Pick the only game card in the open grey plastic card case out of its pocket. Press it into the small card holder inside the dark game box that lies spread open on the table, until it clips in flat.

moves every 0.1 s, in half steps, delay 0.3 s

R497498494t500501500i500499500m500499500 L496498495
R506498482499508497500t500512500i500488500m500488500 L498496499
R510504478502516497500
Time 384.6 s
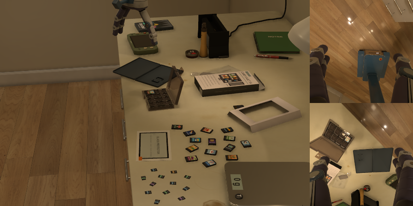C528 R482640627500600501421499562126t500425646i512574647m488574647e421548575 L362633734500600500578500437126t500575645i512426647m488426647e311543672

R510510478503524495500t500510499i500490499m500490499
R510512478503532495500t500507499i500490499m500490499 L497498494
R507514481504536493500t500506500i500489500m500489500
R507516481507536492500t500506500i500488500m500488500
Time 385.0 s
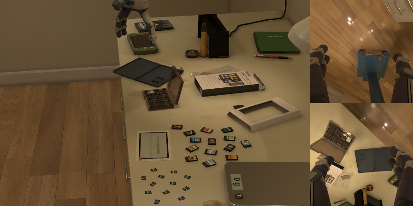C528 R484641624501600502426499567109t500436646i512562647m488562647e422548574 L362633734500600500578500437126t500575645i512426647m488426647e311544672

R507520481507536492500t500506500i500488500m500488500
R508522479504536493500t500507500i500488500m500488500
R507524481504538493500t500508500i500488500m500488500
R506522482504536493500t500509500i500488500m500488500
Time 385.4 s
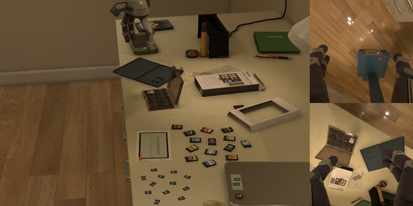C528 R486644622506600505444499583089t500444646i512550647m488550647e423548571 L362633734500600500578500437126t500575645i512426647m488426647e311544671

R506522482504536493500t500509500i500488500m500488500
R505522480504538493500t500509500i500488500m500488500
R505522480505538491500t500509500i500488500m500488500
R507520481507536492500t500511500i500488500m500488500
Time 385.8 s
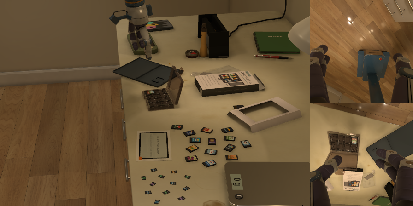C528 R489650620512599506467498594065t500453646i512535647m488535647e424549569 L362633734500600500578500437126t500575645i512426647m488426647e311544671

R507518481507536492500t500512500i500488500m500488500
R507514481504536493500t500512500i500495500m500495500
R508512479503534495500t500512500i500495500m500495500
R509510477503528495500t500513500i500496500m500496500
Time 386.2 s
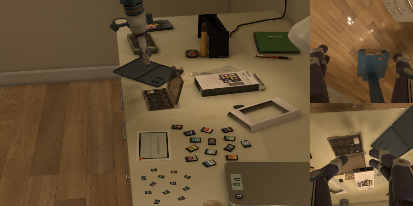C528 R491655617518598507492495600039t500465646i512521647m488521647e425550567 L362633734500600500578500437126t500575645i512426647m488426647e311544671

R508508479502518497500t500507500i500499500m500499500
Rt500507498i500492498m500492498
Rt500505500i500498500m500498500
Rt500507497i500495498m500495498
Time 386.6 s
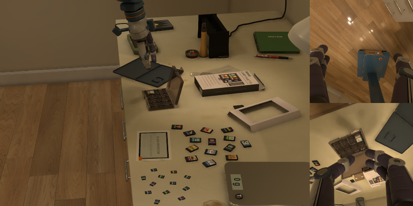C528 R493658615523597505513492599018t500480646i512515647m488515647e426552566 L362633734500600500578500437126t500575645i512426647m488426647e311544671

Rt500502501i500502501m500502501
R496496491
hold
R495494488i500501500m500501500
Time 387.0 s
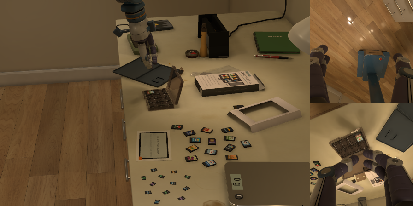C528 R494658614523597505514492599007t500487644i512511646m488511646e427552566 L362633734500600500578500437126t500575645i512426647m488426647e311544671

hold
hold
hold
R496500491 L496500495
R496508491e503538539 L496510495e519560523
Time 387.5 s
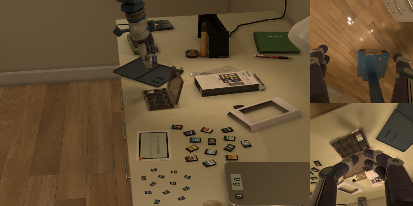C528 R494658614523597505514492599010t500486646i512513647m488513647e427552565 L362633734500600500578500437126t500575645i512426647m488426647e311544671

R496524491e503554539 L496526495e519578523
R495540492e504570540 L498542496e520592526
R497550494e503576541 L497550498e520596526
R497550494e504574540 L497550498e520594526
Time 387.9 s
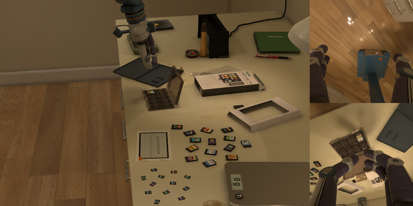C528 R494659614523597505514492599010t500486646i512513646m488513646e427553565 L362634734500600500578500437126t500575645i512426647m488426647e311544671

R496540491e504570537 L496542495e519590523
R496528491e501564533 L496528495e518586520
R495512492e500550532 L496512495e517572519
R495500492
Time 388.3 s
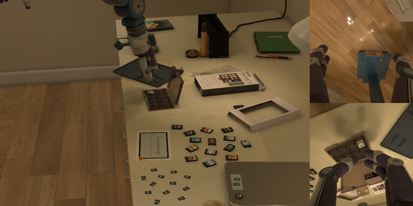C528 R494670614523597505514492599010t500486646i512513646m488513646e427562566 L362645734500600500578500437126t500575645i512426647m488426647e312553672

hold
hold
hold
R496506495497502498500
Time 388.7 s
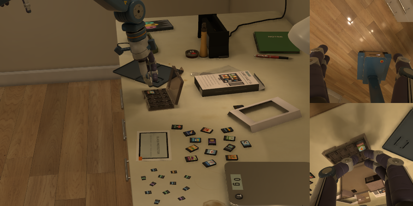C528 R494672614523597505514492599010t500486646i512513646m488513646e427567566 L362647734500600500578500437126t500575645i512426647m488426647e311559672

R497512498493502496500
R496516500490502497500
R496516500490500497500
R497516498490500497500
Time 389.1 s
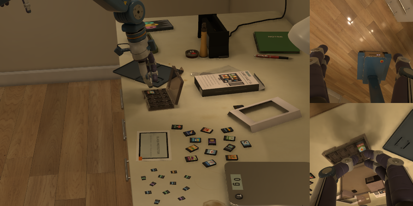C528 R494674614524597504515493599010t500486646i512513646m488513646e427567566 L362647734500600500578500437126t500575645i512426647m488426647e311559672

R497516498490502497500
hold
hold
hold
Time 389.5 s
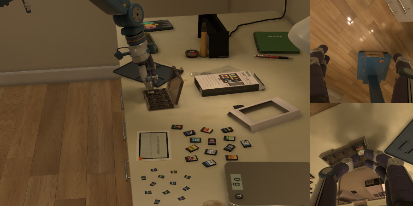C528 R494678615526597497515499599010t500486646i512513646m488513646e426570572 L362648734500600500578500437126t500575645i512426647m488426647e311559672

hold
R498502492498500499500
R498506492
R498510492
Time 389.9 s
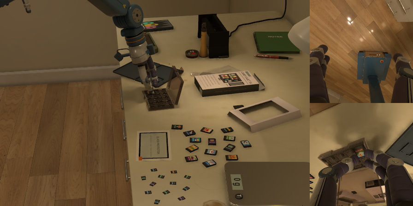C528 R494678616526596495515501599010t500486646i512513646m488513646e426571575 L362647734500600500578500437126t500575645i512426647m488426647e311559672

R498508492
hold
Ri500502501
hold
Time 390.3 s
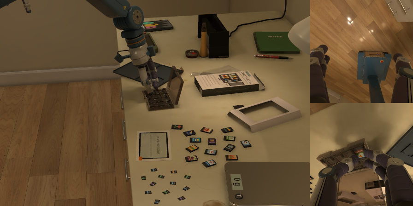C528 R494680616527596495515501599009t500486646i512512646m488513646e426572575 L362648734500600500578500437126t500575645i512426647m488426647e311559672

Ri500503502
Rt500506500i500498502m500495500
Ri500498501
Rt500506500i500497501m500495500
Rt500501499i500501500m500495500
Rt500503499i500499500m500499500
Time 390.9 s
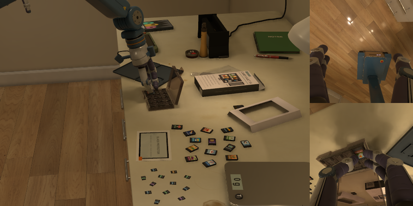C528 R494680616527596495515501599007t500487646i512511646m488512647e426572575 L362647734500600500578500437126t500575645i512426647m488426647e312559672

Rt500512494i500493497m500495497
Rt500520490i500487495m500489494
Rt500526486i500482492m500485492
hold
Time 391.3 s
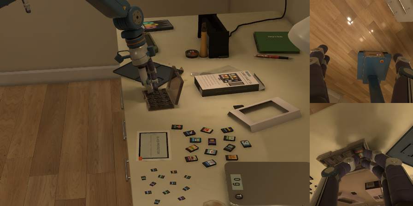C528 R494680616527596495515501599002t500489646i512510646m488507647e426572575 L362647734500600500578500437126t500575645i512426647m488426647e312559672

Rt500524486m500493496
hold
Rm500495497
hold
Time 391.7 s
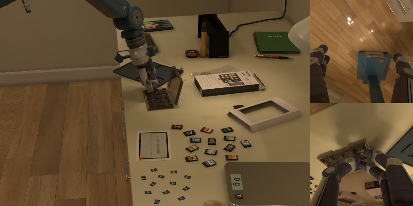C528 R494680615527596495515501599000t500491646i512512647m488498642e426572575 L362647734500600500578500437126t500575645i512426647m488426647e312559672

R498506492502500501500
R497504489511500504500
R498502487522500506500
R498500483529502506500
R498498483532502505500 L499498495
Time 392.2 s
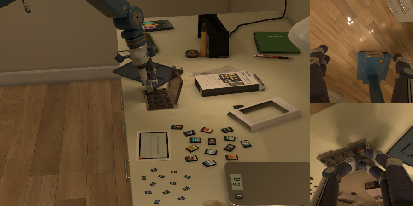C528 R494680616526597497514499599000t500491646i512513647m488498642e426572575 L362647734500600500578500437126t500575645i512426647m488426647e312559672

R498496483529502506500
R497496485527500505500t500518490i500479490m500495498
R497496485525500505500t500516492i500480491m500497499
R496496484523500504500t500510495i500485494m500501501
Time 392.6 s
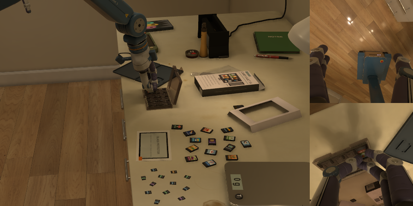C528 R494680615522596517515479597000t500494644i512515649m488499642e429571564 L362648734500600500578500437126t500575645i512426647m488426647e312559672

R495494485519500504500t500508496i500487494m500502501
R495494485517502503500
hold
Ri500487495
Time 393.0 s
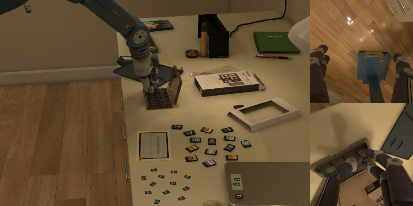C528 R494680614518592534515464592000t500494644i512515649m488500643e431573554 L362648734500600500578500437126t500575645i512426647m488426647e312559672

R493492491499500502500
R493490491
R493488491
R494488490498500499500
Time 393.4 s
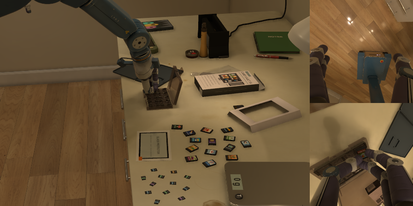C528 R494680613517590539516458589000t500494645i512515648m488501643e432574549 L362648734500600500578500437126t500575645i512426647m488426647e312559672

R495484492492502498500
R494482494486502496500
R494486494488502497500
R493492491494500499500
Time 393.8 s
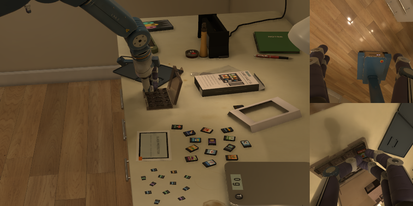C528 R494678613517591539516459590000t500494645i512515648m488501643e432574549 L362648734500600500578500437126t500575645i512426647m488426647e312559672

R494496490
hold
hold
hold
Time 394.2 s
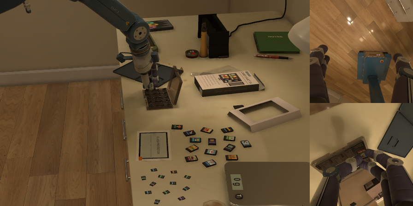C528 R494677614518593533516464592000t500494645i512515648m488501643e431572552 L362648734500600500578500437126t500575645i512426647m488426647e312559672

R492496493
hold
hold
hold
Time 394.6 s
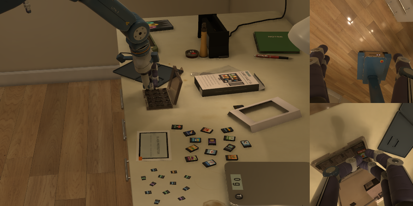C528 R494677614518593533516464592000t500494645i512515648m488501643e431572552 L362648734500600500578500437126t500575645i512426647m488426647e312559672

R496478495500498500500
R497462501498494499500
R498454511499484497500
R501458519501472494500
R504466528501466494500
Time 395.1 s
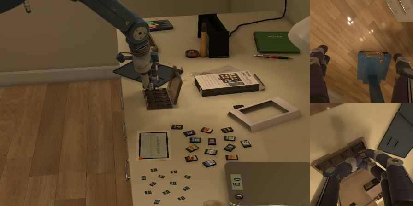C528 R494676614518593533515464592000t500494645i512515648m488501643e431571552 L362648734500600500578500437126t500575645i512426647m488426647e312559672

R509474533501466494500
R509482540501466494500
R510488543501464494500
R509494545502464492500
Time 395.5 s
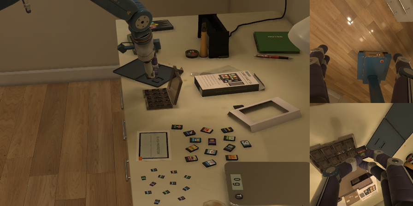C528 R495668620515592537498463593000t500494645i512515648m488501643e429569554 L362647734500600500578500437126t500575645i512426647m488426647e312559672

R509500545502466492500
R507506539501466494500
R505512538501464494500
R504522533504464493500
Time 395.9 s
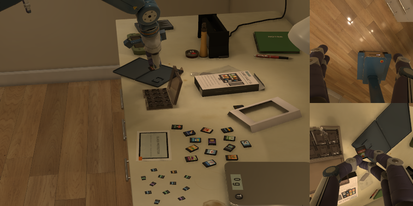C528 R498666630509591540473463589000t500494645i512515648m488501643e430573565 L362648734500600500578500437126t500575645i512426647m488426647e312559672

R500528523504466493500
R496534511502478497500t500510495i500486495m500499500
R490534501501490498500t500509496i500487495m500500501
R487522495
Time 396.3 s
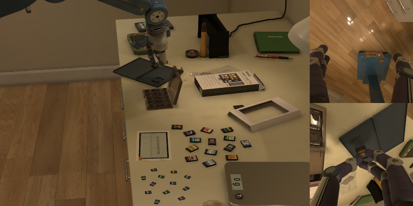C528 R500669639502590543450464579000t500494645i512515648m488501643e430584576 L362648734500600500578500437126t500575645i512426647m488426647e312559672

R487504490
hold
hold
hold
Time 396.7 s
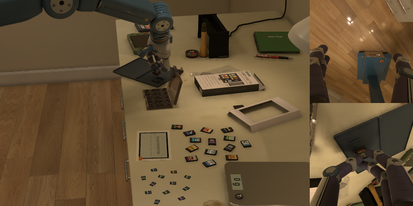C528 R501676643498590544441464572000t500493645i512515648m488501643e431595580 L362648734500600500578500437126t500575645i512426647m488426647e312559672

hold
hold
R487494487
hold
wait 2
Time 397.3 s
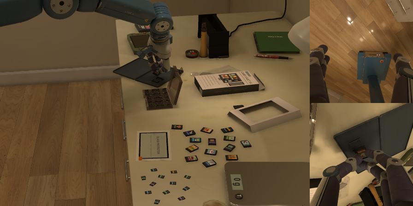C528 R501676643498590544441464572000t500493645i512514648m488501643e431595580 L362648734500600500578500437126t500575645i512426647m488426647e312559672

R488508488501502498500
R490520489502504497500
R490522489
R487514490
R485506489
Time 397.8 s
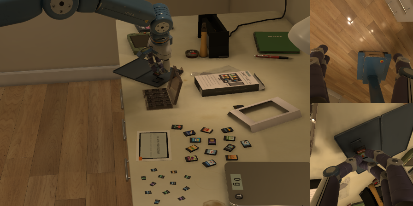C528 R501677642499590544441464572000t500493645i512514648m488501643e431595580 L362648734500600500578500437126t500575645i512426647m488426647e312559672

R485502489
R485502489
R485500489
hold
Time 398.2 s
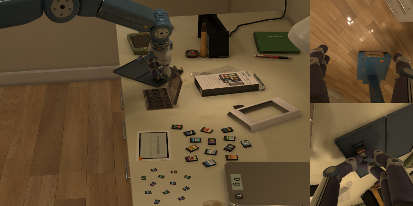C528 R501681643500589545441464572000t500493645i512514648m488501643e431597580 L362648734500600500578500437126t500575645i512426647m488426647e312559672

Rt500511494i500486494m500498499
Rt500513493i500484493m500497498
Rt500516491i500482492m500495497
R485498489499500497500t500519490i500479491m500493497
R485494489503496495500t500520488i500477490m500492496
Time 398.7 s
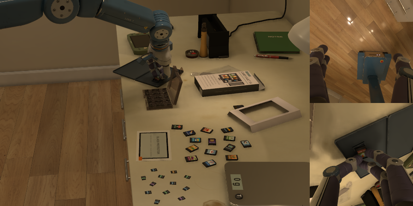C528 R501681643500589545441464572000t500494645i512514648m488501643e431598581 L362648734500600500578500437126t500575645i512426647m488426647e312559672

R485490489504490493500
R487490487
R489492487
R490494485t500515492i500481492m500497499
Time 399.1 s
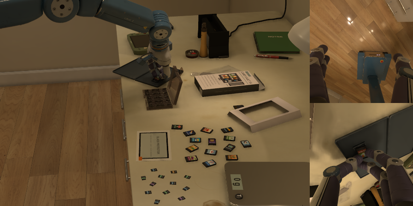C528 R501681643501589545440464571000t500494644i512515648m488499642e431597580 L362648734500600500578500437126t500575645i512426647m488426647e312559672

R490494485t500508496i500486494m500502501
R489494484
R490494485
R491494488500500500500i500487495
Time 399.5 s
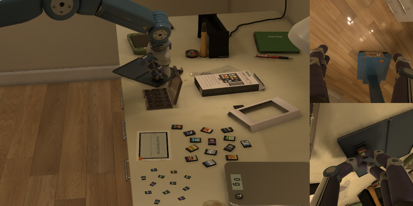C528 R501681642501589546437464569000t500495644i512515649m488499642e431595579 L362648734500600500578500437126t500575645i512426647m488426647e312559672

R490496489
hold
hold
R491496492494502494500
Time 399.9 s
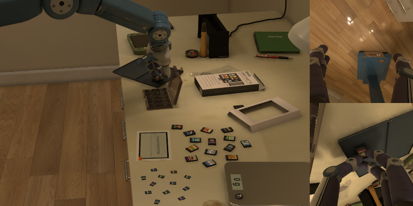C528 R501681641500589547437464569000t500494645i512515648m488501643e432595578 L362648734500600500578500437126t500575645i512426647m488426647e312559672

R490496494487504490500
R489496496484504488500
R489496496481504489500
R490500494480502495500
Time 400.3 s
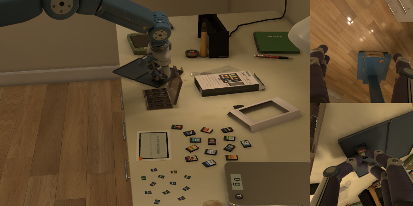C528 R501681641501589545436466569000t500494645i512515648m488501643e431594579 L362648734500600500578500437126t500575645i512426647m488426647e312559672

R486502492482502503500
R487502490487502506500
R484498491491502504500
R483498490495500501500t500509495i500486494m500499500
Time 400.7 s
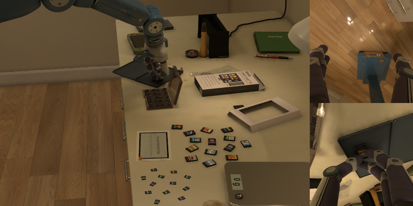C528 R501681641508594534436479574000t500494644i512515648m488501643e429591582 L362648734500600500578500437126t500575645i512426647m488426647e312559672

R482496487497500501500t500512494i500484493m500497499
R480498486499500502500t500513493i500483493
Rt500512494i500484494m500498499
Rt500509495i500486494m500499500
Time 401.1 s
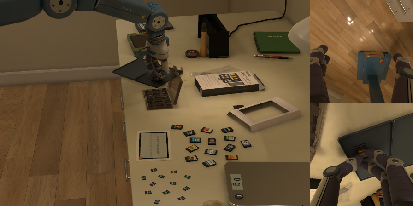C528 R501681642505596527437482575000t500494644i512515648m488501643e429597586 L362648734500600500578500437126t500575645i512426647m488426647e312559672

Rt500512494i500484493m500498499
Rt500514493i500482493m500496499
Rt500516491i500481491m500495497
R483496485t500519489i500478490m500492496
R483492485t500520488i500477490
R480488486
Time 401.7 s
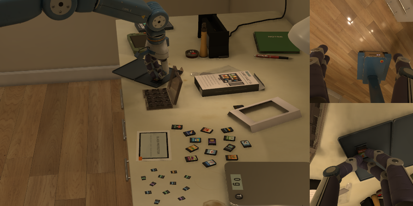C528 R500681642504596526436482575000t500494644i512515648m488500643e429598586 L362648734500600500578500437126t500575645i512426647m488426647e312559672

R482486487502500504500t500515492i500481492m500497499
Rt500508496i500486494m500502501
Rt500509496m500501501
Rt500508496m500501500
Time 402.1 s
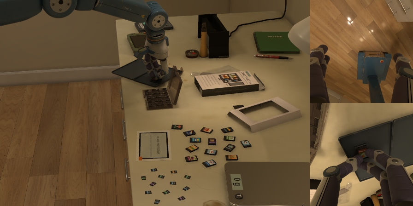C528 R500680642504596526436482575000t500495644i512515649m488499642e429596585 L362648734500600500578500437126t500575645i512426647m488426647e312559672

R480494486i500487495
hold
hold
hold
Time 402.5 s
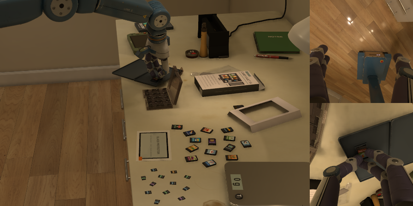C528 R500680642502596527437480575000t500494645i512515648m488501643e429598585 L362648734500600500578500437126t500575645i512426647m488426647e312559672

hold
R481498484501502498500
R476502481499502497500
R473502482498502499500
R475502483496500500500
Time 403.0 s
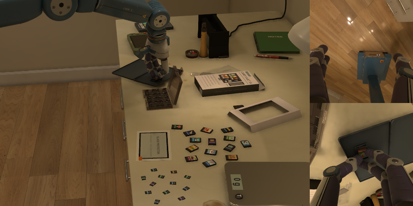C528 R500680641502596527437480575000t500494645i512515648m488501643e429598585 L362648734500600500578500437126t500575645i512426647m488426647e312559672

R477504484
R479504485496502500500
R481502484497502501500
hold
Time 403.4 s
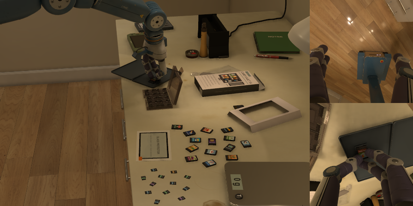C528 R498681640503597526436482575000t500494645i512515648m488501643e429593585 L362648734500600500578500437126t500575645i512426647m488426647e312559672

hold
hold
Rt500507496i500488495m500501501
Rt500500499i500492497m500506503
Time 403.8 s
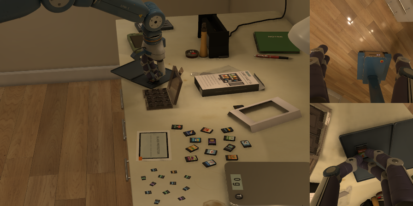C528 R497681640503597525437483575000t500494645i512515648m488501643e428592584 L362648734500600500578500437126t500575645i512426647m488426647e312559672

Rt500493500i500497498m500511503
Rt500491501i500500499m500512503
Rt500492501i500501499
Rt500494501
R487496490t500498501
R488490488
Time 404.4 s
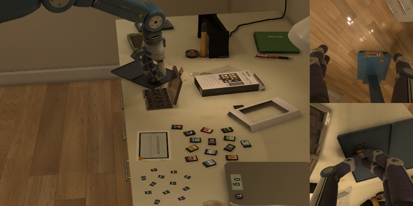C528 R497682640503597525437483575005t500489645i512513647m488510646e428592584 L362648734500600500578500437126t500575645i512426647m488426647e312559672

R489486491496500495500t500501500
R489490496490496489500
R491496499486494485500
R492498502485494482500
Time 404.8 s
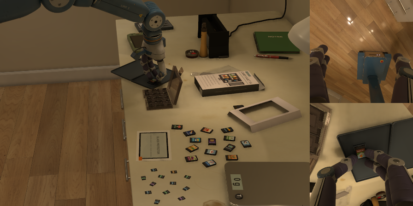C528 R497681640503597525437483575013t500484646i512514646m488514646e428591584 L362648734500600500578500437126t500575645i512426647m488426647e312559672

R491498499489494487500
R490496494494498494500
hold
hold
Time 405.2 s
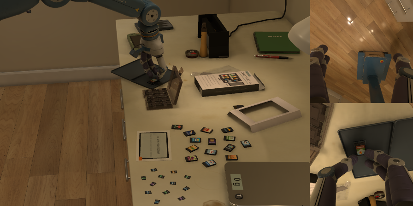C528 R498680641512598517433495574012t500485646i512514646m488514646e426588587 L362648734500600500578500437126t500575645i512426647m488426647e312559672

R490500489500500500500
hold
hold
R489500487t500505500i500496500m500495500
hold
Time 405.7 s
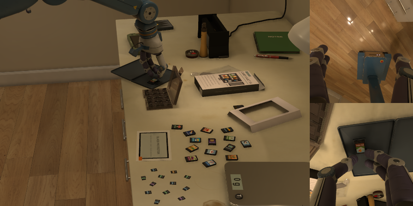C528 R498679642514598516432498573012t500485646i512514646m488514646e426588588 L362648734500600500578500437126t500575645i512426647m488426647e312559672

Rt500505500i500496500m500495500
Rt500505500i500495500m500495500
Rt500505500i500495500m500495500
Rt500504500i500495500
R491502488t500502499i500499499m500498499
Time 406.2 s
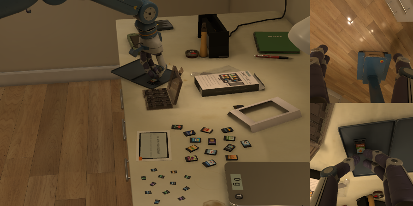C528 R498679642514598516432498573004t500489646i512511646m488509647e426588588 L362648734500600500578500437126t500575645i512426647m488426647e312559672

R491508483498502499500t500507497i500495498m500495498
R492510482t500512494i500491496m500490496
R490510485t500515492i500489495m500488494
R491508488t500508496i500494498m500493497
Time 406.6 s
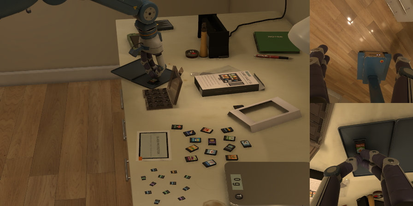C528 R498680642514598516432498573000t500494646i512506646m488505647e426588588 L362648734500600500578500437126t500575645i512426647m488426647e312559672

R488508488t500501500i500500501m500499500
R489508487i500501501
Rt500501500m500499500
hold
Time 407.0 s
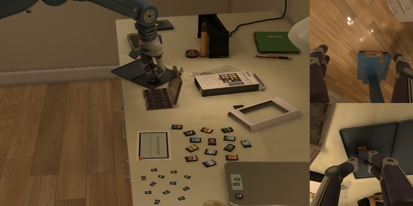C528 R498681641515598515432499573000t500497644i512503645m488503646e426588588 L362647734500600500578500437126t500575645i512426647m488426647e312559672

R491504488m500499499
R491504488
R491504488
Rt500502499
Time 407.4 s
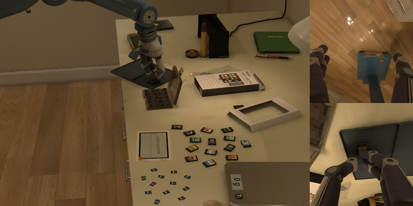C528 R498682640515598515432499573000t500495645i512503645m488504647e426588588 L362648734500600500578500437126t500575645i512426647m488426647e312559672

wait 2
R493508489500502500500m500498500
R493510489
R492516486m500498499
R492522486m500498499
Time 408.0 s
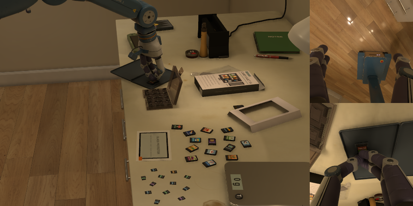C528 R497682640515598515432499573000t500496645i512503645m488504646e426588587 L362648734500600500578500437126t500575645i512426647m488426647e312559672

R490528485t500504497i500499500m500496498
R489532484t500510495i500495499m500492497
R491532483t500515492i500491497m500488494
Rt500514493
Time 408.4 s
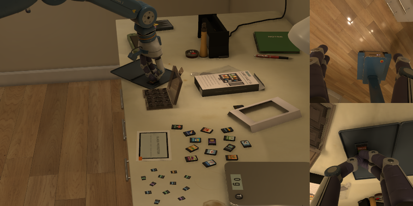C528 R497682640515598516432499574000t500496645i512503644m488504646e426588587 L362647734500600500578500437126t500575645i512426647m488426647e312559672

R494522487m500490495
R494512490
R496504491
R497496494
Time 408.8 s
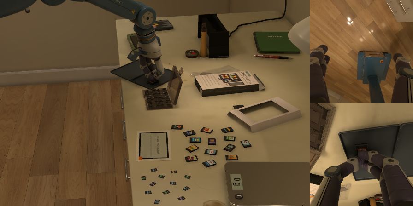C528 R497682640516597516432499574000t500498643i512502643m488502646e426588587 L361647734500600500578500437126t500575645i512426647m488426647e312559672

R497488494
R497482494
R495482492
hold
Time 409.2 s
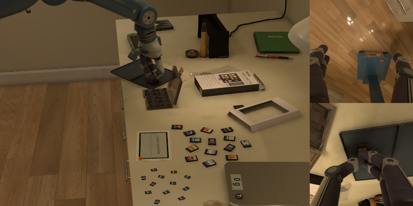C528 R497682640514598515432498574000t500498644i512502644m488502646e426588587 L362648734500600500578500437126t500575645i512426647m488426647e312559672

hold
hold
Rt500510495i500494497m500492496
Rt500503499i500499500m500497499
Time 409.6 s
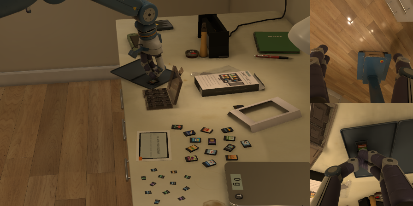C528 R498680640514598515432498574000t500498644i512502644m488502646e426587587 L362647734500600500578500437126t500575645i512426647m488426647e312559672

R493490491t500500499i500502500m500500499
R493480491t500488501i500513502m500512501
R493470491t500476501i500521502m500522501
R492466490t500479501i500525502m500526501
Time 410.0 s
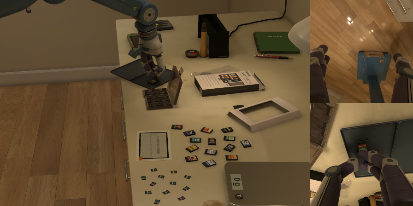C528 R498680640514598515432498574000t500497644i512503645m488502646e426587587 L362648734500600500578500437126t500575645i512426647m488426647e312559672

R492462490t500481500i500518500
R492464490t500490500
R493468491
R494474490m500501500
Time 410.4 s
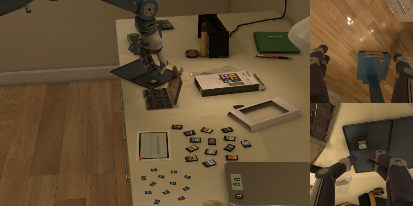C528 R498675640515598515432499574026t500478645i512521647m488521647e425583586 L362648734500600500578500437126t500575645i512426647m488426647e312559672

R494480490
R493484491
R493490491
hold
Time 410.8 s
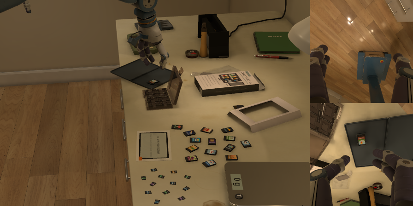C528 R498669640514598515432498574045t500468645i512531646m488531647e425580585 L362648734500600500578500437126t500575645i512426647m488426647e312559672

hold
hold
hold
R493496491
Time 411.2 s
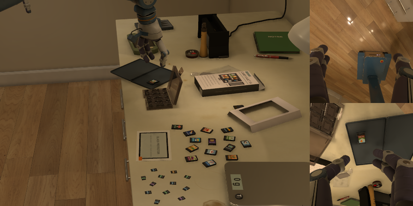C528 R498667640515598515432499574045t500468645i512531646m488530647e425579585 L362648734500600500578500437126t500575645i512426647m488426647e312559672

hold
hold
hold
hold
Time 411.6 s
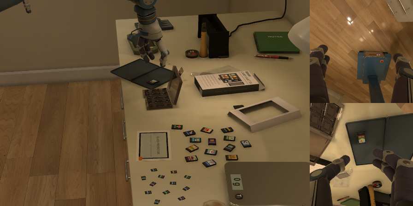C528 R498667640514598515432499574045t500468645i512531646m488530647e425579585 L362648734500600500578500437126t500575645i512426647m488426647e312559672

hold
hold
hold
hold
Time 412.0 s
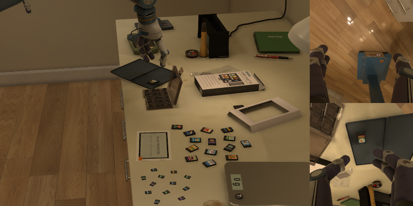C528 R498667640514598515432499574045t500468645i512531646m488530647e425579585 L362648734500600500578500437126t500575645i512426647m488426647e312559672

done
